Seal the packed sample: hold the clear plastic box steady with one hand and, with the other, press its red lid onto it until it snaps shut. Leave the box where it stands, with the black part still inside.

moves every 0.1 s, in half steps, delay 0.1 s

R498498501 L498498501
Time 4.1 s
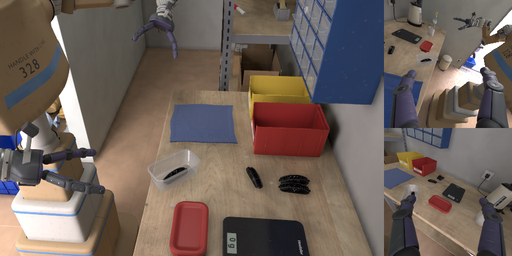C538 R449622370590535527535481408126t500426646i500574647e344629350 L470619515486536408410456497126t500575646i500426647e427601596

R498500501 L498502501
R498510501e504516499 L496512501e506520493
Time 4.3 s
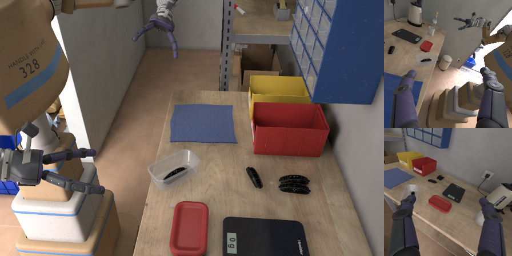C538 R449622371590535527535481408126t500426646i500574647e344629350 L470619515486536408410456497126t500575646i500426647e427601596

R498526501e506532500 L496526501e507540489
R498540501e506546502 L498538499e507552489
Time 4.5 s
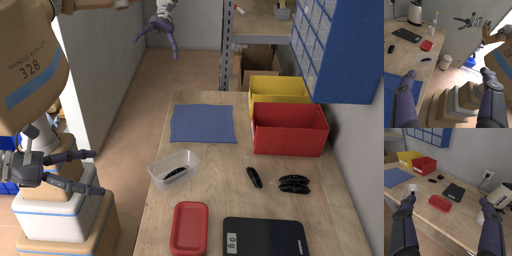C538 R449624370590535527535481408126t500426646i500574647e344630350 L470622515486536408410456497126t500575646i500426647e427602596

R498548501e503552505 L498548499e507556489
R498552501e502554507 L498552501e505558491
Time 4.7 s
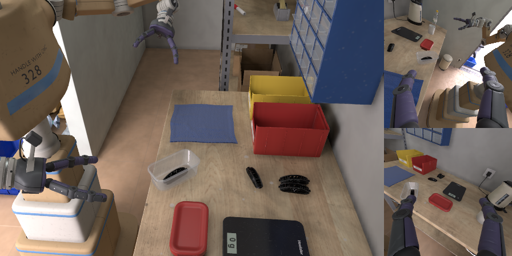C538 R449629371590535527535481408126t500426646i500574647e344635350 L470626515486536408410456497126t500575646i500426647e428608595

R498546501e503548503 L498546501e504552493
R498540501e504544499 L498542501e505548495
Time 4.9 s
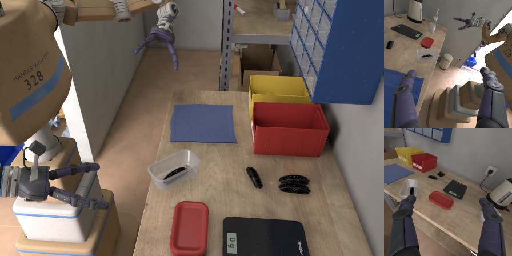C538 R449634371590535527535481408126t500426646i500574647e344641351 L470632515486536408410456497126t500575646i500426647e428614594

R498538501e505542497 L496540501e505546495
R498540501e504544499 L496540501e505546495
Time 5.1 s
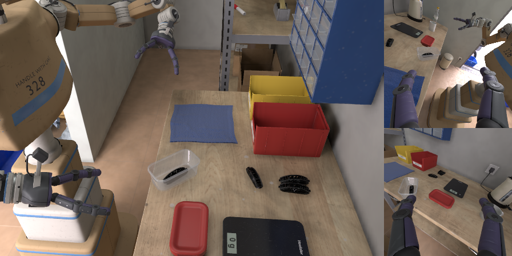C538 R449639371590535527535481408126t500426646i500574647e345646351 L470636515486536408410456497126t500575646i500426647e428619594

R498540501e504544499 L498540499e503546497
R498542499e504546501 L498544499e503546497
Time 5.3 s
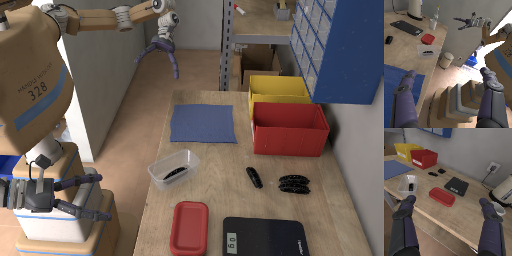C538 R449643371590535527535481408126t500426646i500574647e345650351 L470641515486536408410456497126t500575646i500426647e429624594

R498540499e504542499 L498540501e502544499
R498540501e502544499 L496540501e502544499
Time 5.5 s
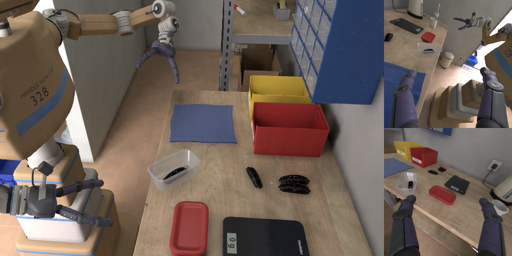C538 R449648370590535527535481408126t500426646i500574647e345655352 L470645515486536408410456497126t500575646i500426647e429629594

R496538501e503544497 L496538501e502544499
R498536501e505542497 L498536501e504544499
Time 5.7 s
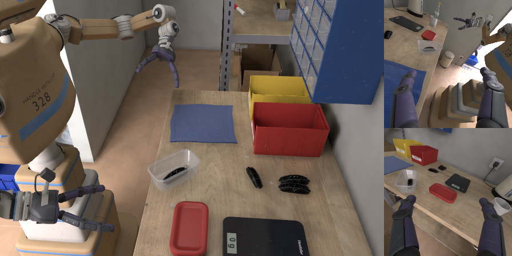C538 R449652371590535527535481408126t500426646i500574647e345659352 L470650515486536408410456497126t500575646i500426647e429633594

R498530501e508536492 L498530501e504540499
R498516501e506524493 L498518501e504526499
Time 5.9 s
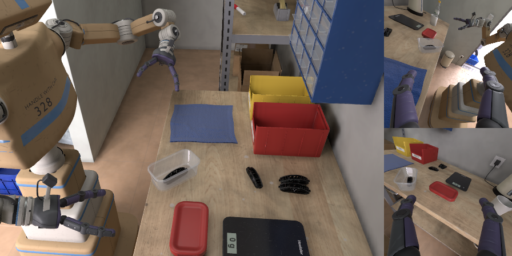C538 R449656371590535527535481408126t500426646i500574647e345664351 L470654515486536408410456497126t500575646i500426647e429638594

hold
hold
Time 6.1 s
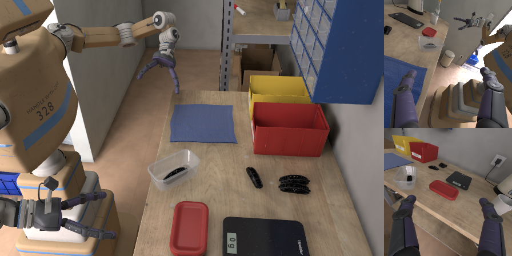C538 R449657371590535527535481408126t500426646i500574647e346667351 L470655515486536408410456497126t500575646i500426647e429641594

hold
hold
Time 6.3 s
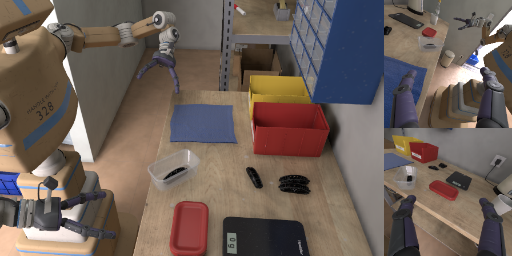C538 R449657371590535527535480408126t500426646i500574647e346667351 L470655515486536408410456497126t500575646i500426647e429641594

hold
R517504498494502498500t500505500i500495500
R543508495486506496500
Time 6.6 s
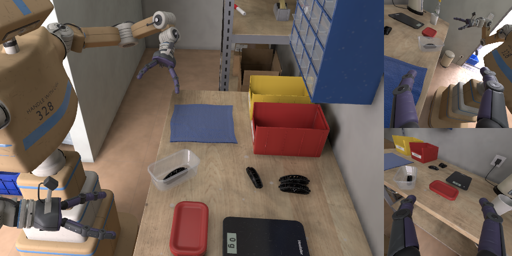C538 R449657371590535527535481408126t500426646i500574647e346667351 L470655515486536408410456497126t500575646i500426647e429641594

R578512494475512493500 L498498499
R603516495465516493500t500504500i500496500
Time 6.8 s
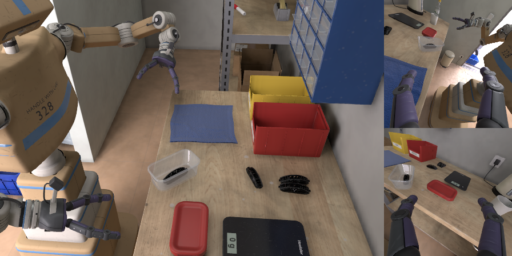C538 R453659370590535524533476409123t500430646i500570647e349667350 L470655515486536408410456497126t500575646i500426647e429641594

R616518498454518496500
R622520502448520501500t500501500i500499500e625496496
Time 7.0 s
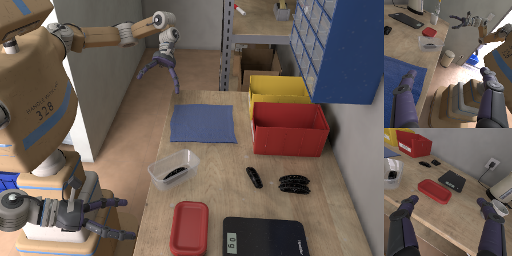C538 R464661369592535515528466410120t500431646i500568647e356665348 L470655515486536408410456497126t500575646i500426647e429641594

R618518509443520505500t500507502i500488502e646508521
R613514518439520513500t500501500i500499500e657514546
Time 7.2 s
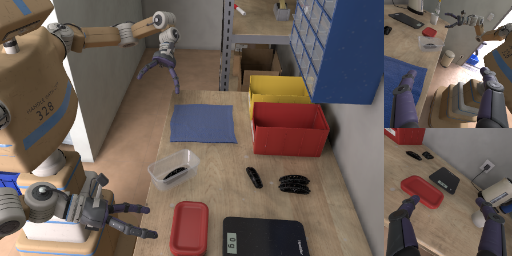C538 R477663369593537503522450416116t500433646i500566647e368664346 L470655515486537408410456497126t500575646i500426647e429641594

R601508525439518521500t500508501i500488502e658504561
R593504531439514527500t500498499i500505499e650488573
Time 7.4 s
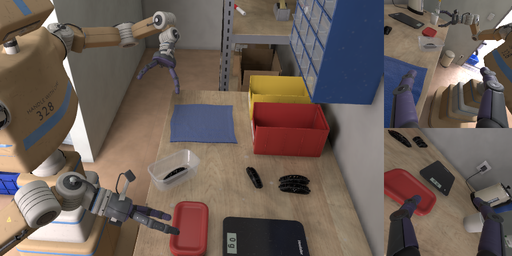C538 R489666369591540488519434427107t500437647i500560648e383665351 L470655515486537408410456497126t500575646i500426647e429641594

R579502536444512532500e639476583
R567500537446512537500i500507498e625466590
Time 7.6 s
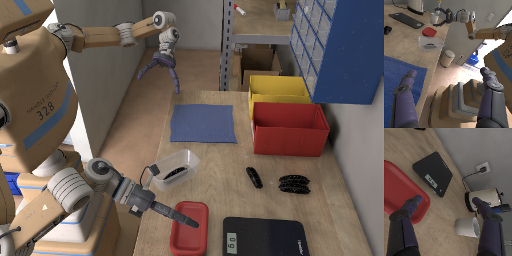C538 R498667372586544475522422441103t500439647i500558649e398665358 L470655515486536408410456497126t500575646i500426647e429641594

R556496540451510543500t500498499e616460600
R545496541456506546500e600450599
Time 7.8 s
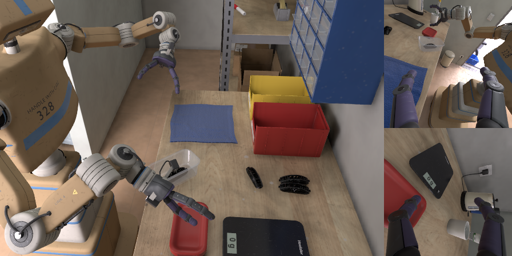C538 R506668375579549463531416455112t500435647i500564647e411662367 L470655515486536408410456497126t500575646i500426647e429641594

R534496542462504548500e584438595
R526498540466504551500e575424593
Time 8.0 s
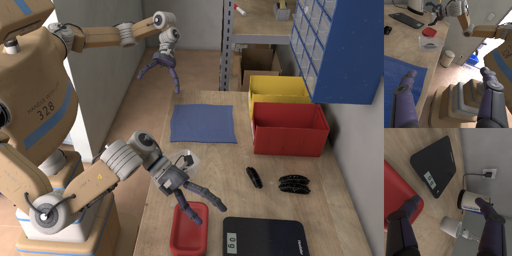C538 R511668379570554453543416467114t500435646i500565647e421658377 L470655515486536408410456497126t500575646i500426647e429641594

R518498540469502552500
R508498539475500553500
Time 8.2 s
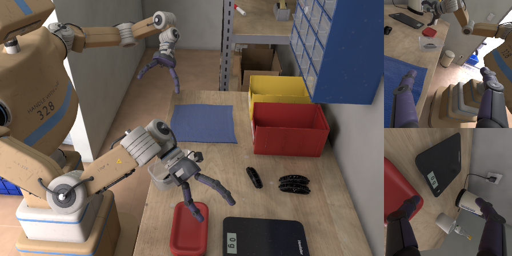C538 R514668383559559445557421477114t500435646i500565647e428651386 L470655515486536408410456497126t500575646i500426647e429641594

R499498535482498553500
R489500532486498552500
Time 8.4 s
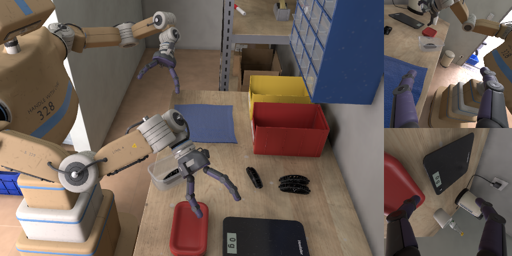C538 R515669386548564439571431484114t500435646i500565647e433642395 L470655515486536408410456497126t500575646i500426647e429641594

R482502528490498551500
R474504526495496550500
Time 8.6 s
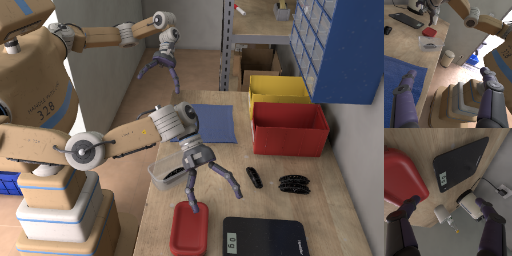C538 R514669390536568436583445488114t500435646i500565647e436633404 L470655515486536408410456497126t500575646i500426647e429641594

R464508517500496548500e500462562
R455514513502496546500e496490546
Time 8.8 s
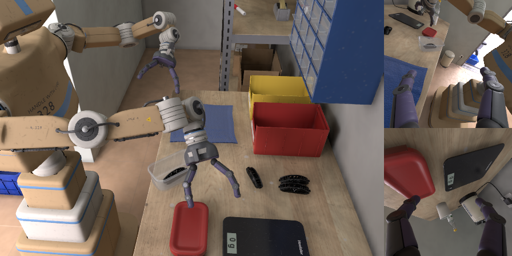C538 R512670393523572434591461490114t500435646i500565647e436625413 L470655515486536408410456497126t500575646i500426647e429641594

R447520506505496545500e498512522
R444520501504496538500e499520510
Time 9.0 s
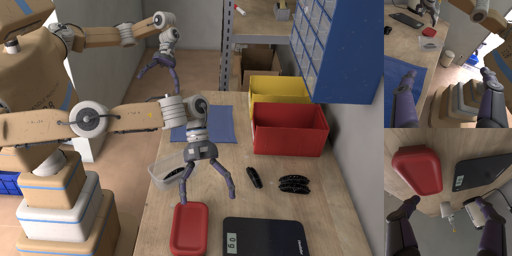C538 R508671394512575435597477490114t500435646i500565647e436624417 L470655515486536408410456497126t500575646i500426647e429641594

R451518497504498530500e501524498 Le503500497
R462510496503500519500e500518492
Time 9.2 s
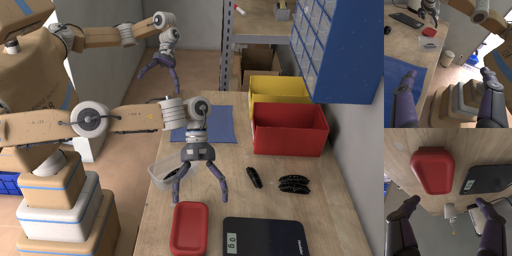C538 R503674395502577436599491492114t500434646i500565647e436625418 L470655515486536408410456497126t500575646i500426647e429642594

R476500496502500509500e500508492
Re501506498
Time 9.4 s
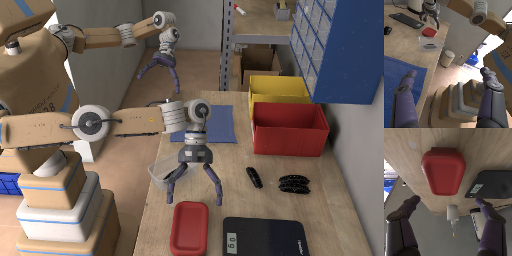C538 R501674395496578437600498492114t500434646i500565647e436627417 L470655515486536408410456497126t500575646i500426647e429641594

hold
R490496497
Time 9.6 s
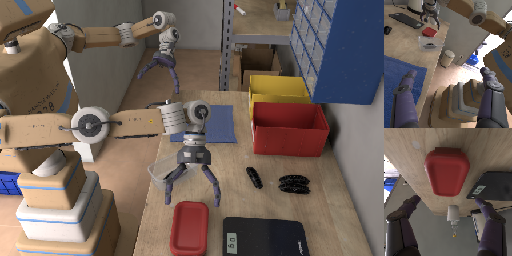C538 R500676395495578437600500492114t500434646i500565647e436628417 L470655515486536408410456497126t500575646i500426647e429642594

hold
hold
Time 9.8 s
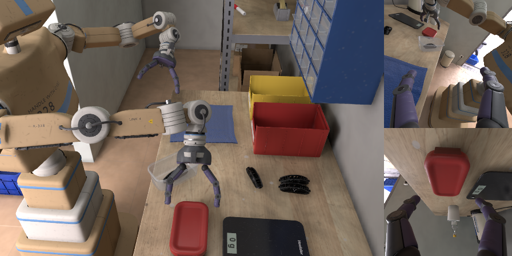C538 R500675395495578437600500492114t500434646i500565647e436627417 L470655515486536408410456497126t500575646i500426647e429642594

hold
hold
R488512491
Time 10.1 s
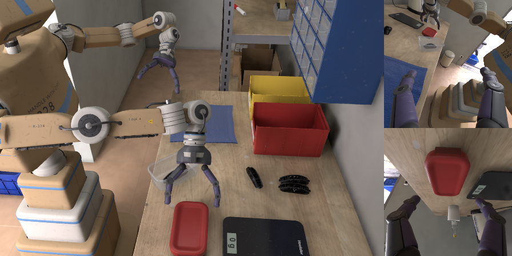C538 R499675395495578437600500492114t500434646i500565647e436627417 L470655515486536408410456497126t500575646i500426647e429642594

R485528486500502500500
R483544479
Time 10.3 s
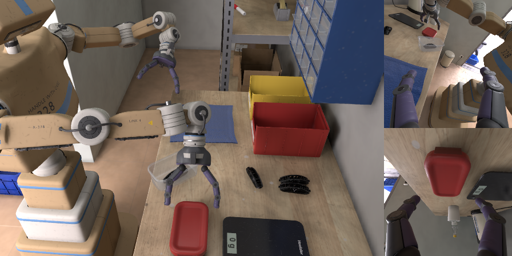C538 R499677394495578437600500492114t500434646i500565647e436628416 L470655515486536408410456497126t500575646i500426647e429642594

R486552475
R486554474
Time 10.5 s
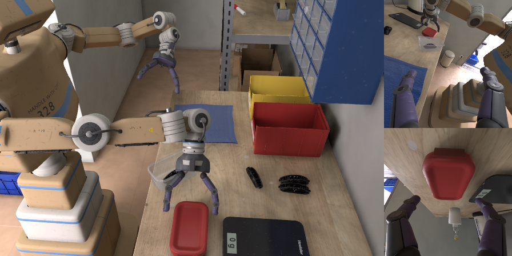C538 R498682392494578437600500491114t500434646i500565647e436631414 L470655515486536408410456497126t500575646i500426647e429642594

R488550476
R489538480
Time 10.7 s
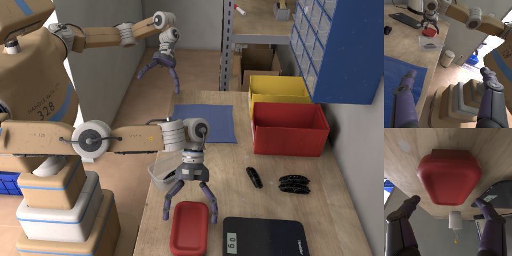C538 R498688389494578437600500491114t500434646i500565647e436635412 L470655515486536408410456497126t500575646i500426647e429642594

R491522487t500508500i500494500
R491510494t500514500i500488500
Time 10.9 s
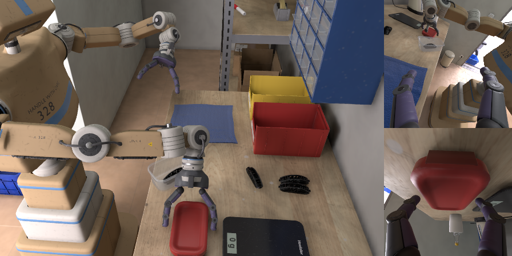C538 R498692388494578437600500491114t500435646i500565647e435638411 L470655515486536408410456497126t500575646i500426647e429642594

Ri500488500
Rt500500501i500496501
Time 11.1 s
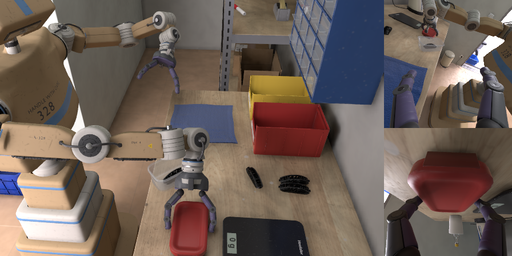C538 R498693387494578437600500491097t500444646i500558647e435638411 L470655515486536408410456497126t500575646i500426647e429642594

Rt500507502i500483502
Rt500520500i500466499
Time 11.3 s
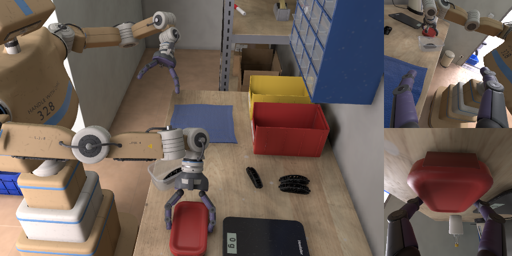C538 R498693387494578437600500491096t500444646i500556647e435638411 L470655515486536408410456497126t500575646i500426647e429642594

R492496498t500529498i500457495
Ri500459495
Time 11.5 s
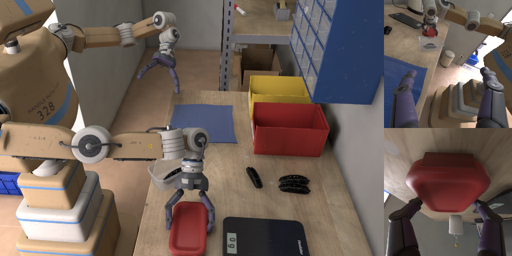C538 R498693387494578437600500491092t500445647i500553648e435638411 L470655515486536408410456497126t500575646i500426647e429642594

R492494498t500531496i500456492
R492478498
R492458498498500499500t500530497i500455492
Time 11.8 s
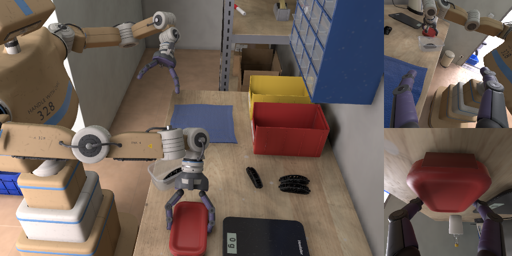C538 R498693387494578437600500491091t500446647i500553648e435638411 L470655515486536408410456497126t500575646i500426647e429642594

R498440499487498501500
R504430499475494501500
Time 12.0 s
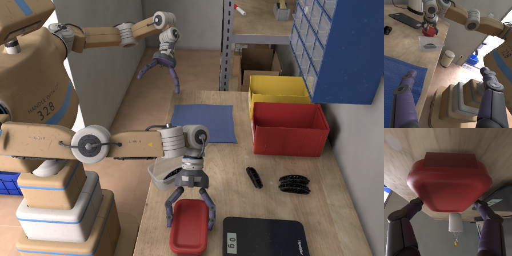C538 R498689387494577437600500491091t500446646i500554647e435637410 L470655515486536408410456497126t500575646i500426647e429642594

R518432496467480499500t500529498i500457493
R531442492465464499500
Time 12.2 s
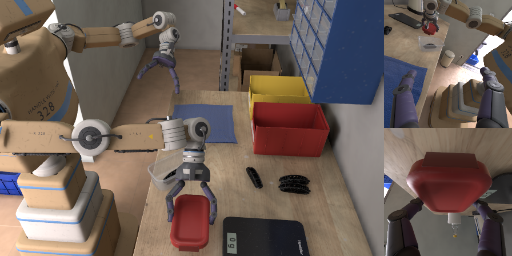C538 R499682387495572431600500493091t500446646i500554647e436633414 L470655515486536408410456497126t500575646i500426647e429642594

R541454486468454497500t500527498i500459494
R547462488472450497500
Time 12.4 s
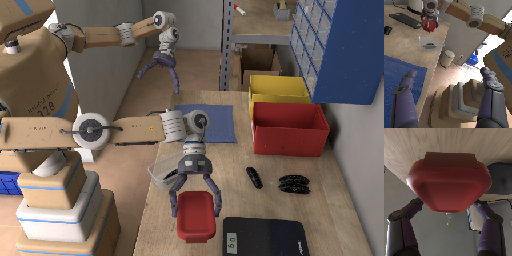C538 R503676387504563423600499504091t500446646i500554647e436633414 L470655516486536408410456497126t500575646i500426647e429642594

R548468490477448494500
R545470495481446493500
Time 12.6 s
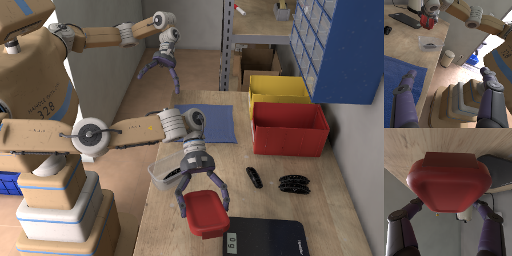C538 R509672386518555419598500522091t500446646i500554647e436635410 L470655515486536408410456497126t500575646i500426647e429642594

R539474500485444494500i500460494
R532478504489444495500
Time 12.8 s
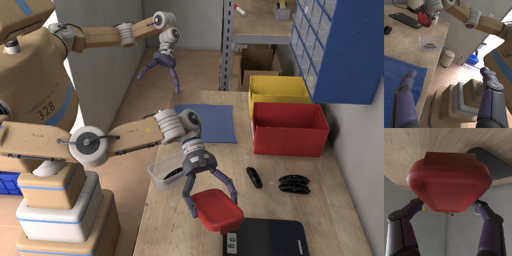C538 R515669385535548420592499540091t500446646i500554647e435638404 L470655515486536408410456497126t500575646i500426647e429642594

R522482510491444494500
R512486516495444495500t500526498
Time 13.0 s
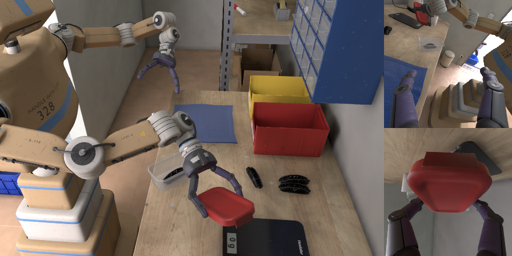C538 R519667386551544426582500557091t500446646i500554647e434640396 L470655515486536408410456497126t500575646i500426647e429642594

R502488523499442496500
R492488529501442498500i500461495
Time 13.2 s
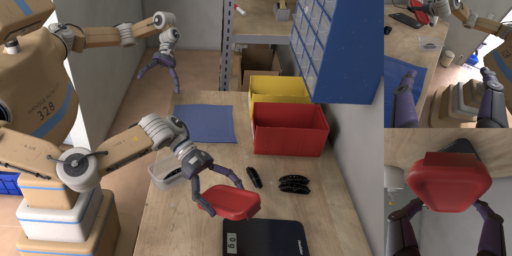C538 R521665388566541437569500572091t500446646i500554647e432641387 L470655515486536408410456497126t500575646i500426647e429642594

R480492536500442500500e465478416
R468494541501444502500t500525499i500463496e461474421
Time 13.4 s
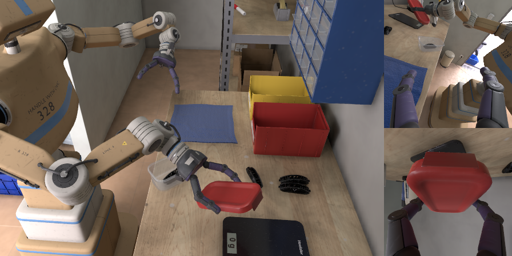C538 R521665392578540452553500585091t500446646i500554647e428641378 L470655515486536408410456497126t500575646i500426647e429642594

R455494550503442505500
R446494556502442507500
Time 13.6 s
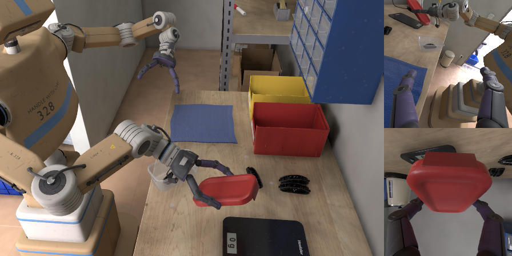C538 R519664396585541467535501594091t500446646i500554647e424638370 L470655515486536408410456497126t500575646i500426647e429641594

R438492562502442507500
R429492570502442509500
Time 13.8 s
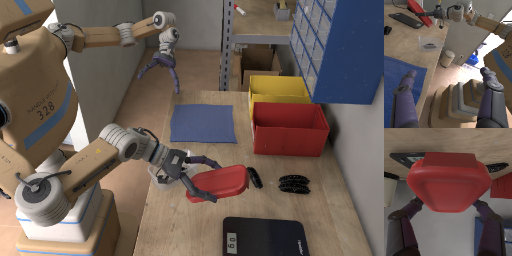C538 R513665402589543485516501599091t500446646i500554647e420637363 L470655515486536408410456497126t500575646i500426647e429641594

R424492575501444511500
R422496576501448513500
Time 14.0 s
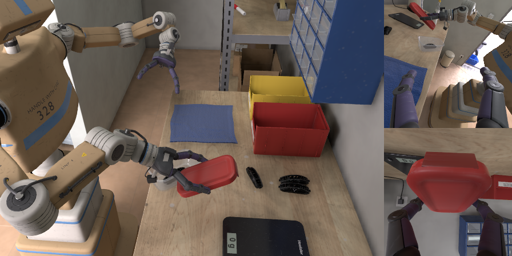C538 R506664410589546503496501600091t500446646i500554647e415636358 L470655515486536408410456497126t500575646i500426647e429641594

R422500576498448514500
R424504575496448515500e491484487
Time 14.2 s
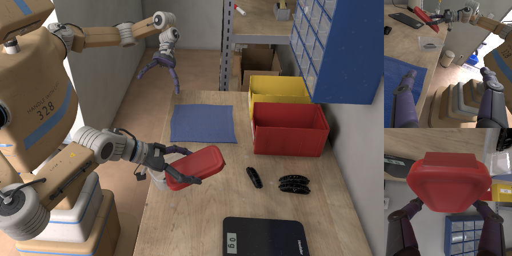C538 R498665418585549519477501597091t500446646i500554647e412635355 L470655515486536408410456497126t500575646i500426647e429641594

R436510568495452517500
R449516559493458517500
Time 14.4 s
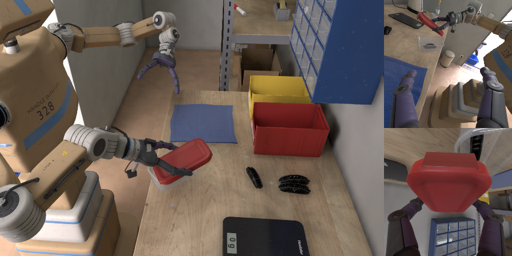C538 R490666426577554533460501592091t500446646i500554647e411634353 L470655515486536408410456497126t500575646i500426647e429641594

R470520542494474513500
R487518525496492507500
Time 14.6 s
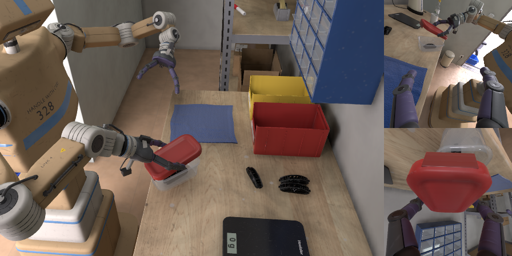C538 R484669432568560542447501585091t500446646i500554647e412633354 L470655515486536408410456497126t500575646i500426647e429641594

R495512511499500504500
hold
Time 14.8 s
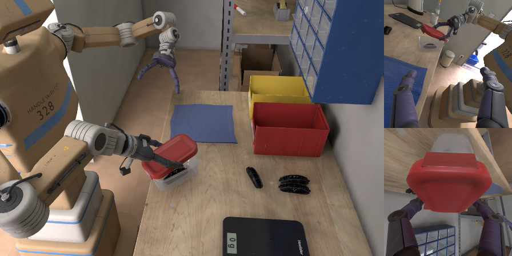C538 R482671435565562544443501582091t500446646i500554647e413633355 L470655515486536408410456497126t500575646i500426647e429641594

hold
hold
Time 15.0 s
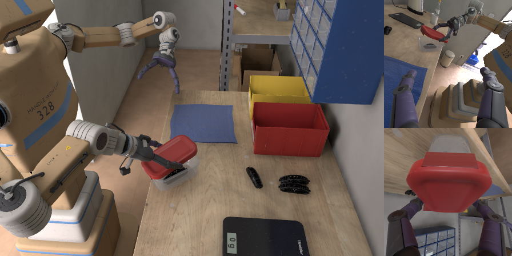C538 R482672435564563544443500582091t500446646i500554647e414634356 L470655515486536408410456497126t500575646i500426647e429641594

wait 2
R498494499
R496492499
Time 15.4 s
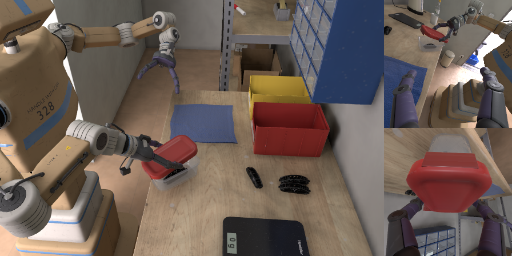C538 R482672435564563544444500583091t500446646i500554647e414634356 L470655515486536408410456497126t500575646i500426647e429641594

hold
hold
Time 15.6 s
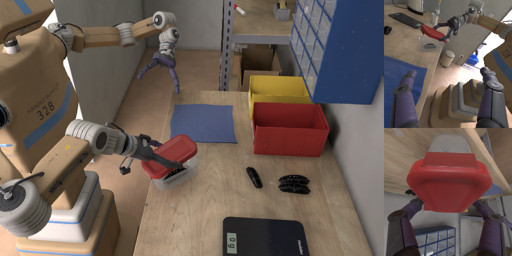C538 R482671435564563544444500583091t500446646i500554647e414633356 L470655515486536408410456497126t500575646i500426647e429641594

R498498499
Lt500495500i500506500
R503498503 Lt500488500i500512500
R507500506 Lt500488500i500512500
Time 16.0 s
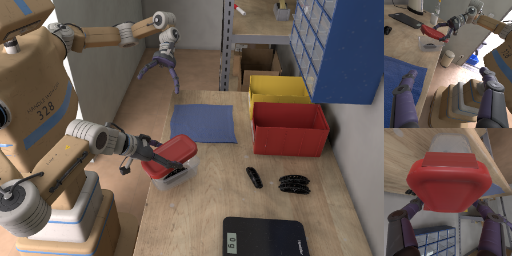C538 R482671435564563544444500583091t500446646i500554647e414633356 L470655515486536408410456497125t500572646i500430647e429641594

R503512505 Lt500490500i500511500
R499524502 Lt500493500i500511500
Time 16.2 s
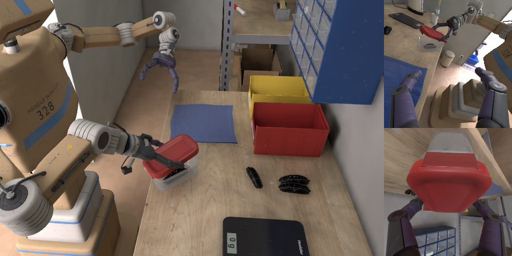C538 R483672436564563544444500583091t500446646i500554647e414633357 L470655515486536408410456497108t500563646i500438647e429641594

R498526499 Lt500495500i500511500
R498518499 Lt500495500i500511500
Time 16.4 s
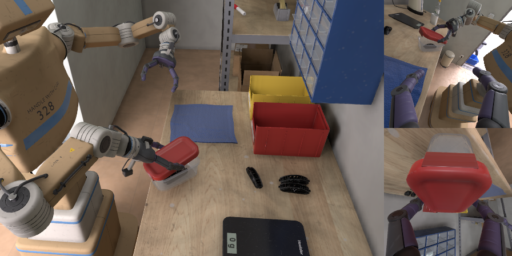C538 R483675436564563544444500583091t500446646i500554647e414635357 L470655515486536408410456497097t500558646i500444647e429641594

R503510503499502502500 Lt500494500i500511500
R507504506499502504500 Lt500493500i500511500
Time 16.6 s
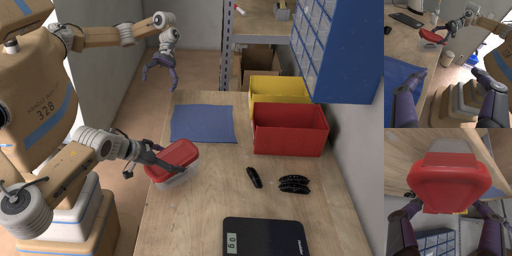C538 R483677436564563544444500583091t500446646i500554647e414637357 L470655515486536408410456497088t500555646i500451647e429641594

R508504508495500509500 Lt500492500i500511500
R505508505490500514500 Lt500492500i500512500
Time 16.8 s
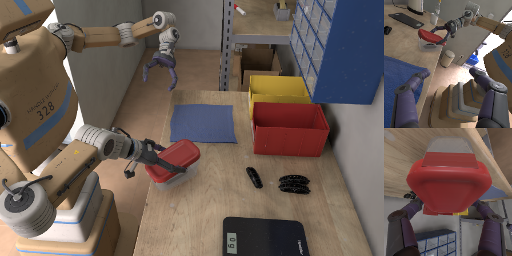C538 R484677437563564543444499583091t500446646i500554647e415637358 L470655515486536408410456497077t500551646i500457647e429641594

R503510505490500516500 Lt500492500i500512500
R501508502490500514500 Lt500492500i500512500
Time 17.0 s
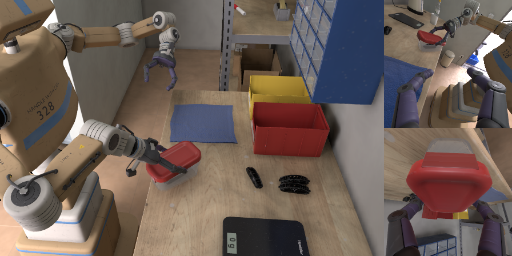C538 R485679438559569541444499583091t500446646i500554647e418635360 L470655515486536408410456497065t500546646i500464647e429641594

R500506500493500511500 Lt500492500i500513500
R500504500494500509500 Lt500489500i500513500
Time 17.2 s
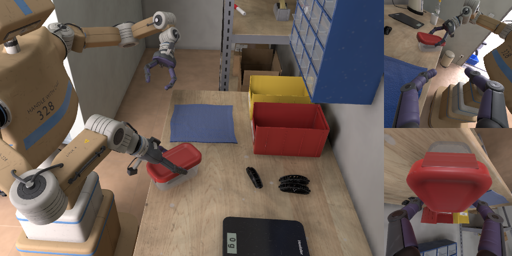C538 R485680438556573538444499583091t500446646i500554647e420634363 L470655515486536408410456497053t500541646i500471647e429641594

R498504499494500509500 Lt500488500i500512500
R498502499494500507500 Lt500487500i500506500
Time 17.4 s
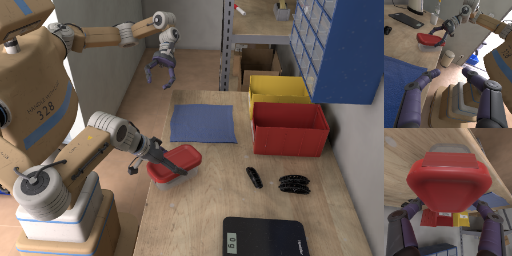C538 R486681438554576537444499583091t500446646i500554647e422633365 L470655515486536408410456497039t500534647i500478647e429641594

R498500499 Lt500487500i500505500
Lt500487500
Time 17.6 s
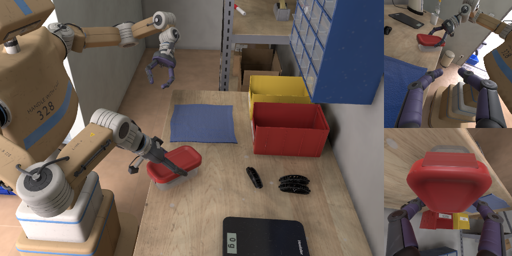C538 R486681438552578536444500583091t500446646i500554647e423632366 L470655515486536408410456497027t500526647i500483647e429641594

Lt500494498i500512496
Lt500495499i500501499
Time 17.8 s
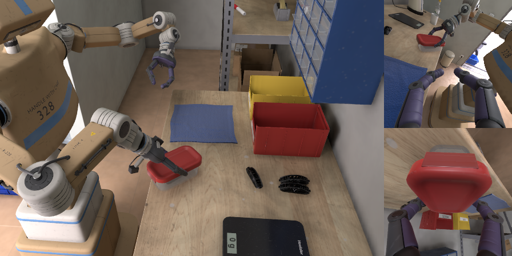C538 R486681438552578535444500583091t500446646i500554647e423631367 L470655515486536408410456497017t500518647i500485647e429641594

Lt500498500i500499500
hold
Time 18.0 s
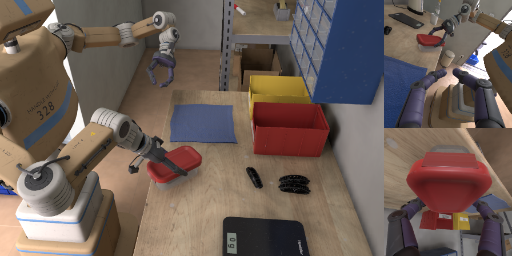C538 R486681438552578535444500583091t500446646i500554647e423631367 L470655515486536408410456497011t500517645i500489645e429641594

R496498499 L494496498
L492494498
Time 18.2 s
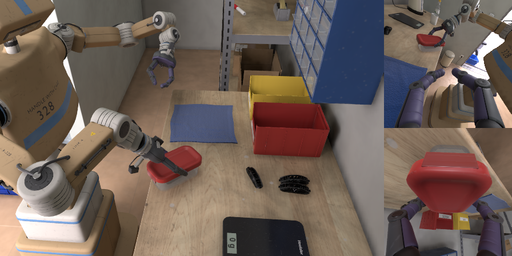C538 R486681438552578535444500583091t500446646i500554647e423631367 L470655515486536408410456497013t500516646i500486646e429641594

hold
hold
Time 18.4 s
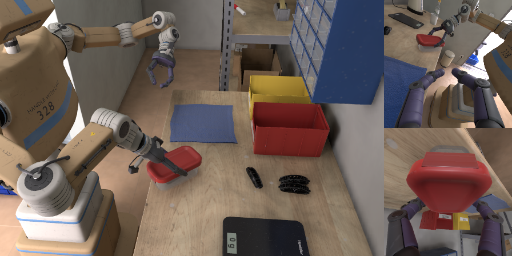C538 R485682438552578535444500583091t500446646i500554647e423631367 L469655515486536408410456497013t500516646i500486646e429641595

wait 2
R498496499t500519500i500472498
Rt500507500i500490500
Rt500499500i500501500
R496496499t500497500i500503500
Rt500495500i500504501
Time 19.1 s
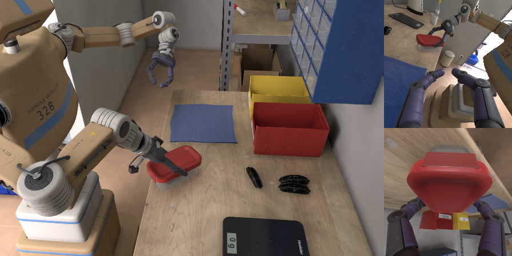C538 R486681438552578535444500583095t500445646i500556647e423631367 L469655515486536408410456497013t500516646i500486646e429641595

Rt500490500i500509500
Rt500492500i500507500
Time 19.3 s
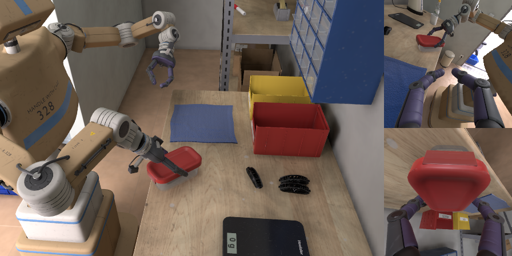C538 R485681438552578535444500583100t500442646i500558647e423631367 L469655515486536408410456497013t500516646i500486646e429641595

Rt500496500i500503499
R497500497 L497498495
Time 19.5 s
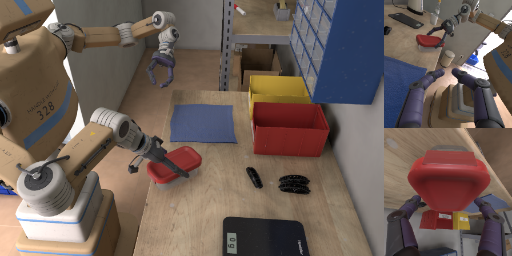C538 R485681438552578535444500583112t500435646i500563647e423631367 L469655515486536408410456497013t500516646i500486646e429641595

R491506494501500498500t500501500 L500498477503500497500
R484514490503500497500t500501500 L506500456505500491500e518490486
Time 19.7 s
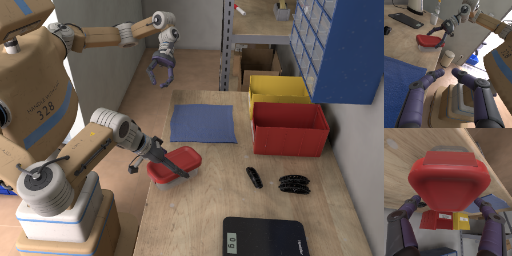C538 R485682438552578535444500583111t500436646i500563647e423631367 L470655515486536408410456497013t500516646i500486646e429642594

R475524485503500495500 L514502423508502486500e529482470
R470532480506500493500 L519506397511502482500e541484449
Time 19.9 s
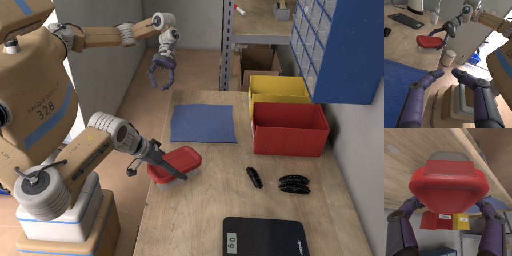C538 R484684437553577536444500583110t500436646i500563647e422633365 L471655510487539409409459496013t500516646i500486646e430641593

R468534479506498491500 L523508382513502481500e551486427
R470532480506498491500 L523510382515500481500
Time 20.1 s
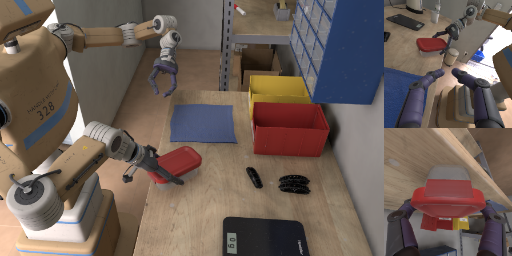C538 R481687435555575538444500583110t500436646i500563647e418636361 L473657498488544411406465496013t500516646i500485646e434639588

R474526483504498493500 L523512384515500481500
R480518488503500495500t500506500i500494500 L523514384513502481500
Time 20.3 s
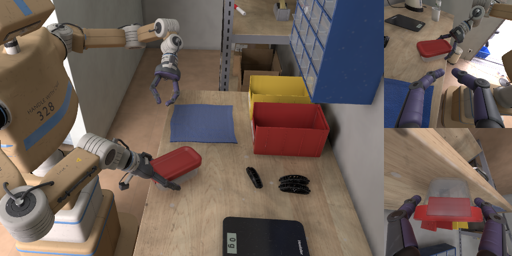C538 R478691433557572539443500582110t500436646i500563647e414640357 L476658486490549413404471495013t500516646i500485646e439638580

R489508495t500512500i500488500 L523516384514504479500
R494502498i500488500 L523520384516504479500
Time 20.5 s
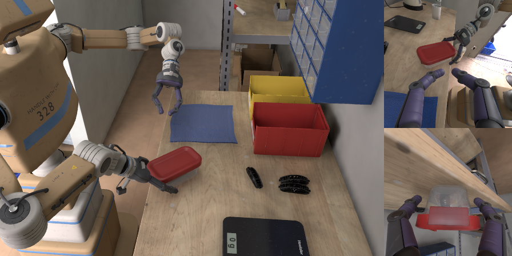C538 R477693431558571540443500582104t500439646i500560647e411642355 L479660474492553416403478495013t500516646i500485646e444636571

Rt500508500i500488500 L523526384518504480500
Rt500504500i500488500 L519532389518504480500
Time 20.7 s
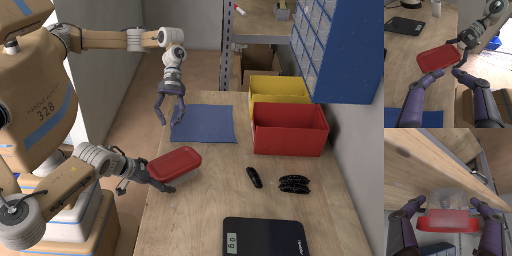C538 R476693431558571540443500582088t500447646i500552647e410642355 L482663463494559419401484496013t500516646i500485646e447633559

Rt500504500i500490500 L516540393518506478500
Rt500505500i500495500 L513546406520506479500
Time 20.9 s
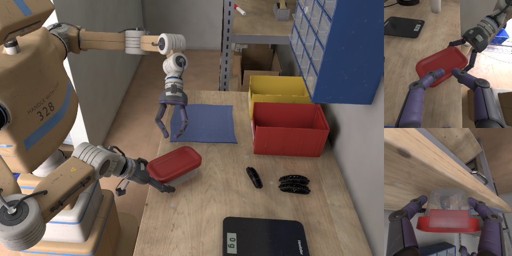C538 R476693431558571540443500582079t500450646i500545647e410642355 L484667451496564423400491498013t500516646i500485646e448628546

Rt500508500i500502500 L507540434515504483500
Rt500497500i500498500 L502528463507500489500
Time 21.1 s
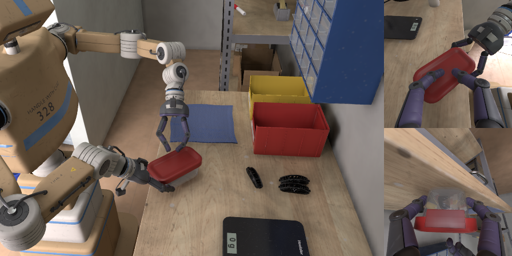C538 R476693431558571540443500582074t500452646i500543647e410642355 L485672442498569428400497501013t500516646i500485646e446625532

Rt500506500i500481498 L499516487
Rt500518498i500465493
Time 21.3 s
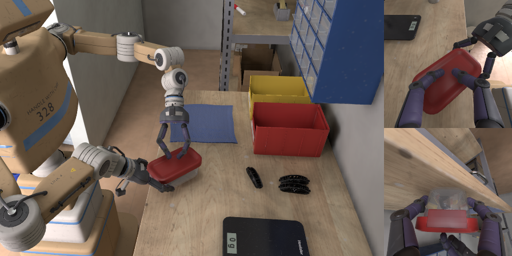C538 R476693431558571540443500582074t500452646i500543647e410642355 L486675439499571429400500501013t500516646i500485646e444624525

Rt500528495i500458487
Ri500462488
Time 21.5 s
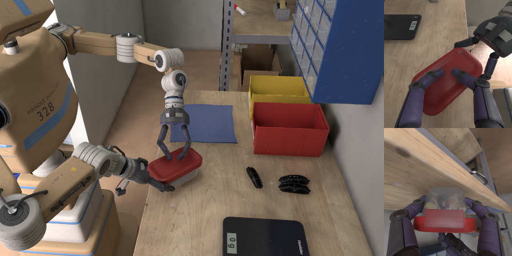C538 R476693431558571540443500582069t500453646i500539647e410642355 L486675439500570429400500500013t500516646i500485646e444624524

Rt500529495i500461488
Rt500526496i500463489
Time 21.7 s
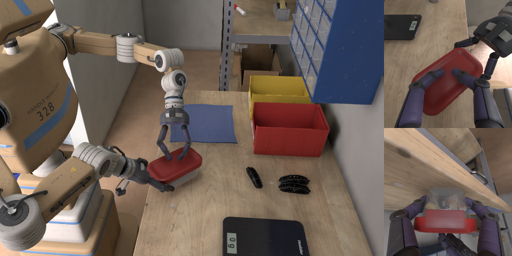C538 R476693431558571540443500582069t500454646i500539647e410642355 L486675438500571429400500500013t500516646i500485646e444624524

R499496504t500524497i500465491 L494498507
R498496506t500522497i500467491 L494498509
R498496506t500521497i500469492
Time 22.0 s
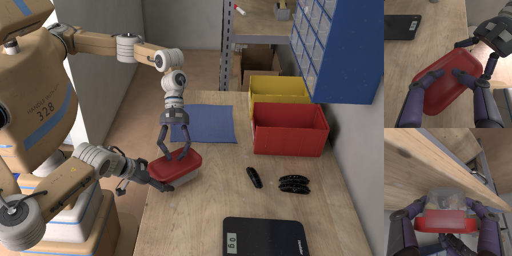C538 R476693431558571540443500582069t500454646i500539647e410642355 L486675439500571429400500500013t500516646i500485646e444625525

hold
Rt500521498i500470493
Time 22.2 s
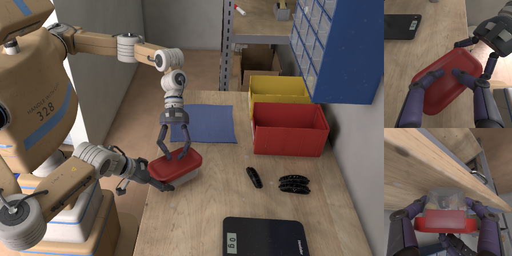C538 R476693432558571540443500582069t500453646i500539647e410642355 L486675439500571429400500500013t500516646i500485646e445625525

hold
L495498505
L495502505
L495506505
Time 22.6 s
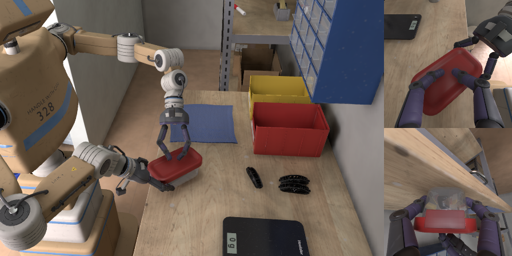C538 R476693432558571540443500582069t500453646i500539647e410642355 L486675439500571429400500500013t500516646i500485646e445625526

L495510503
L495510503
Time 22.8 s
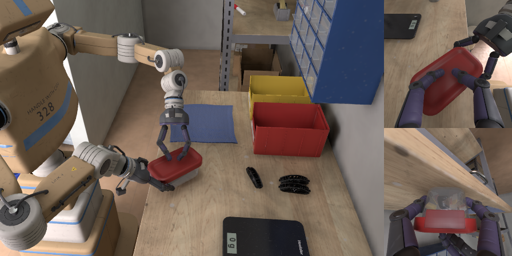C538 R476693432558571540443500582069t500453646i500539647e410642355 L486676439500571429400500500013t500516646i500485646e445625526

L495508503
L495508505500500500500
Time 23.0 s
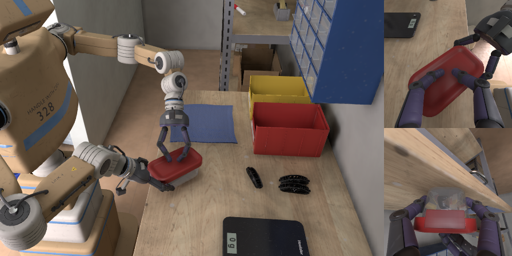C538 R476693432558571540443500582069t500453646i500539647e410642355 L486678439500571429400500500013t500516646i500485646e445626525

L495508505
L495510505
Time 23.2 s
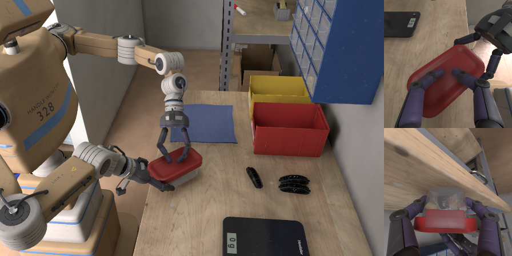C538 R476693432558571540443500582069t500453646i500539647e410642355 L486679439500570429400500500013t500515646i500485646e445627526

L497514505
L497518505
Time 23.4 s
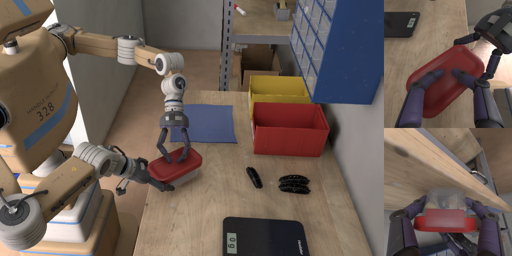C538 R476693432558571540443500582069t500453646i500539647e410643355 L486679439500570429400500500013t500515646i500485646e445627526

L497520505
R499498502 L497498503500500500500
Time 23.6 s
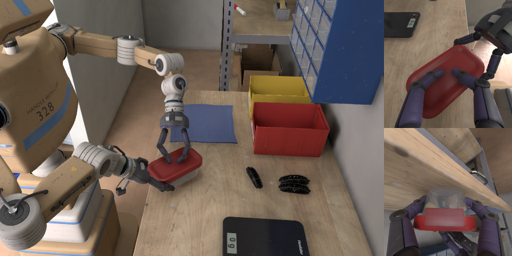C538 R476693432558571540443500582069t500453646i500539647e410643355 L486679439500570428400500500013t500515646i500485646e445627526

Ri500469492 L497498505502500501500t500501501i500499501
L497498503
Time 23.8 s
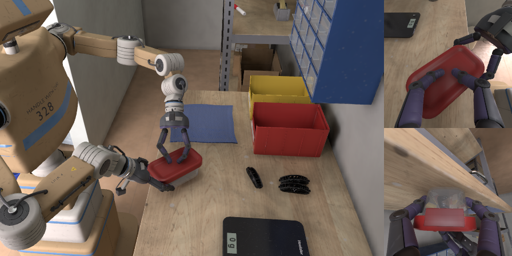C538 R476693432558571540443500582069t500453646i500539647e410643355 L486679439500570428400500500013t500515646i500485646e445627525

hold
hold
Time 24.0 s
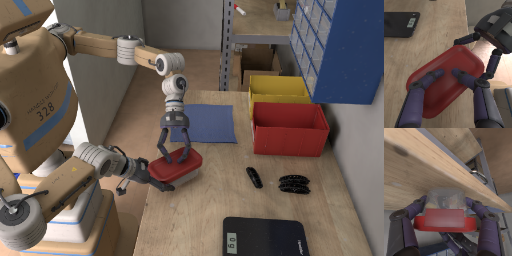C538 R477693432558571540443500582069t500453646i500539647e410643355 L486679439499570428400499501013t500515646i500485647e444627525

hold
Ri500470493 L495494505502500499500
Rt500510500i500485498 L494474513
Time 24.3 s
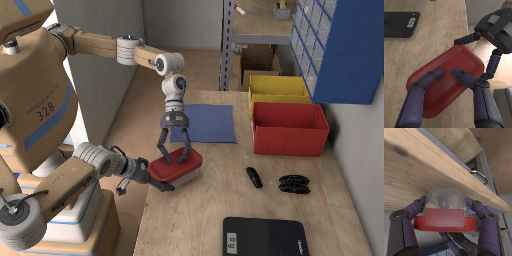C538 R477693432558571540443500582069t500453646i500539647e410643355 L486679439499570429400500500013t500515646i500485647e444627525

Rt500499500i500500501 L495448526t500506500i500494500
Rt500497500i500502500 L496432553t500517500i500483500
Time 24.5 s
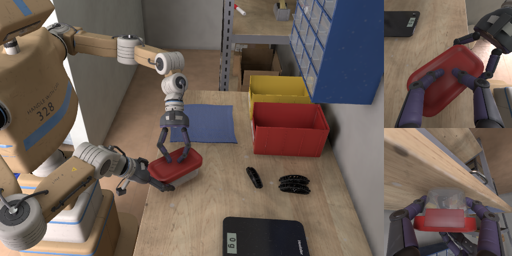C538 R477693432558571540443500582069t500453646i500539647e410643355 L486677440500571429400500501014t500516646i500485647e445626526

R496496501t500496500i500504500 L496430578t500528500i500472500
R490494497t500489500i500515499 L495438594t500532500i500467500
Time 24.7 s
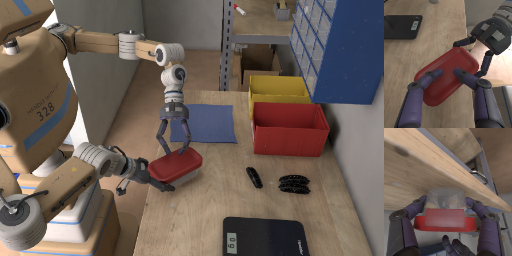C538 R477693432558571540443500582073t500451646i500541647e410643355 L486671444500571429400500500025t500522647i500480647e446624531

R482488491t500479500i500526499 L495452596t500522499i500476499
R468478481t500486500i500521499 L495468573
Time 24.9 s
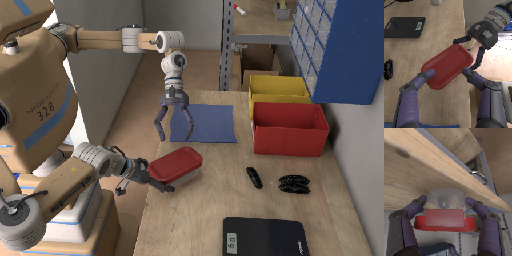C538 R476693431558571540443500582081t500448646i500545647e410642355 L486664453501571429400501500065t500542647i500460648e448622540

R455468474t500492500 L495480550
R450458470i500503500 L495490526
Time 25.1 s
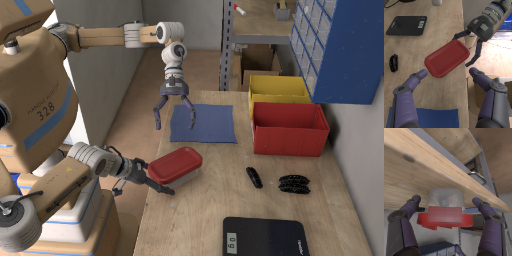C538 R473691429558571540444500583113t500433646i500563647e408641352 L486661461501571429400501500087t500553646i500449647e448622547

R452452471
R456446472t500501499
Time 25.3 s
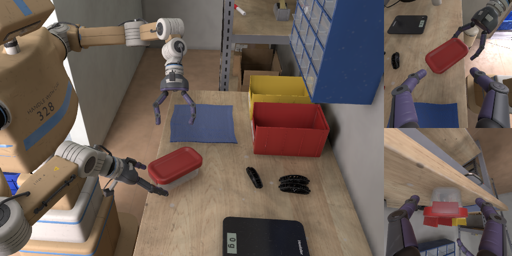C538 R468687426558571540444500583116t500433646i500565646e404638349 L486660464500571429400501500089t500553646i500447647e448622550

R457446474
R467454483t500501500
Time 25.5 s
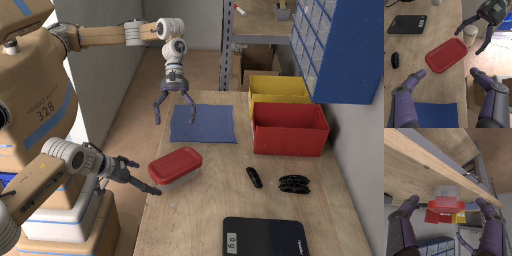C538 R464682423559570540444500583116t500433646i500566647e400635346 L486660464500571429400500500089t500553646i500447646e448622550

R478466490
R488482497 L497498503
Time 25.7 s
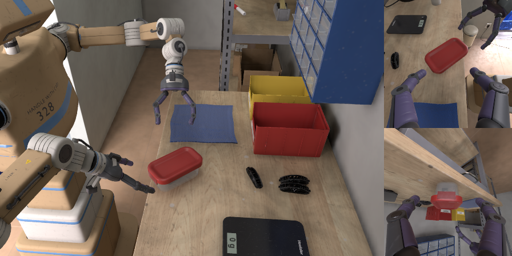C538 R460677420559570540444500583116t500434646i500566647e398631344 L486660464500571429400500500089t500553646i500447646e448622549

hold
R498496501
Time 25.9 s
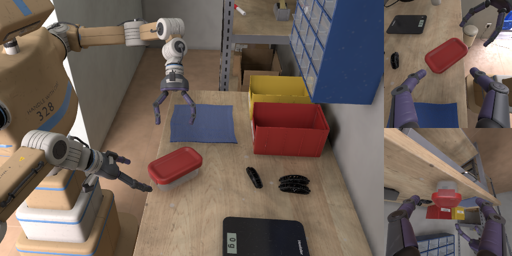C538 R459676420558571540444500583115t500434646i500566647e397630343 L486660464500571429400500501089t500553646i500447646e448622549

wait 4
L498496501
hold
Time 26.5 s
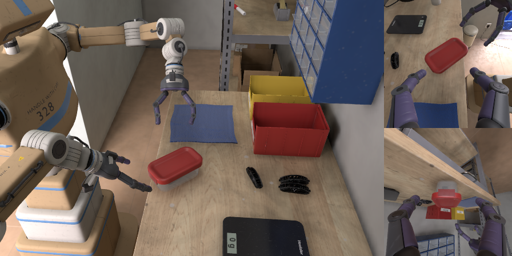C538 R459675419558571540443500582115t500434646i500566647e396630343 L486660464500571429400500501089t500553646i500447646e448622549

hold
L497498503
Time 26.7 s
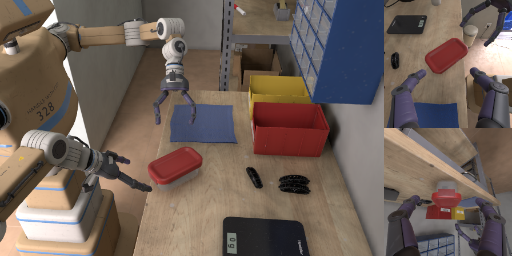C538 R459675419558571540443500582115t500434646i500566647e397630343 L486660464500571429400500501089t500553646i500447646e448621549

hold
hold
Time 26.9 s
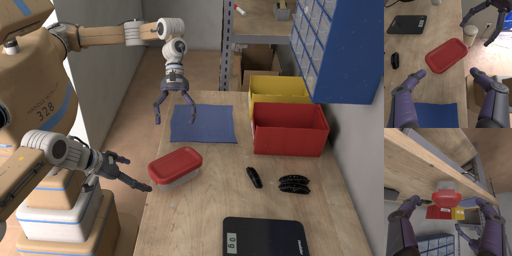C538 R459675419558571540443500582115t500434646i500566647e397630343 L486660464500571429400500501089t500553646i500447646e448621549

hold
hold
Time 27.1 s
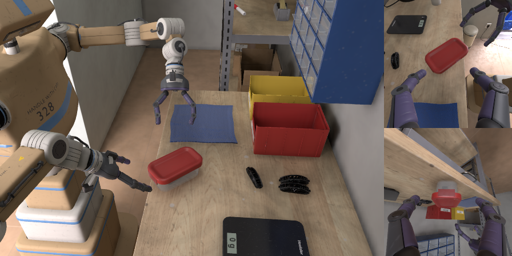C538 R459675419558571540443500582115t500434646i500566647e397630343 L486660464500571429400500501089t500553646i500447646e448621549

hold
hold
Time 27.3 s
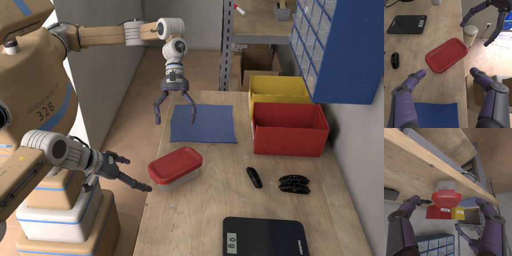C538 R459675419558571540443500582115t500434646i500566647e397630343 L486660464500571429400500501089t500553646i500447646e448621549

done
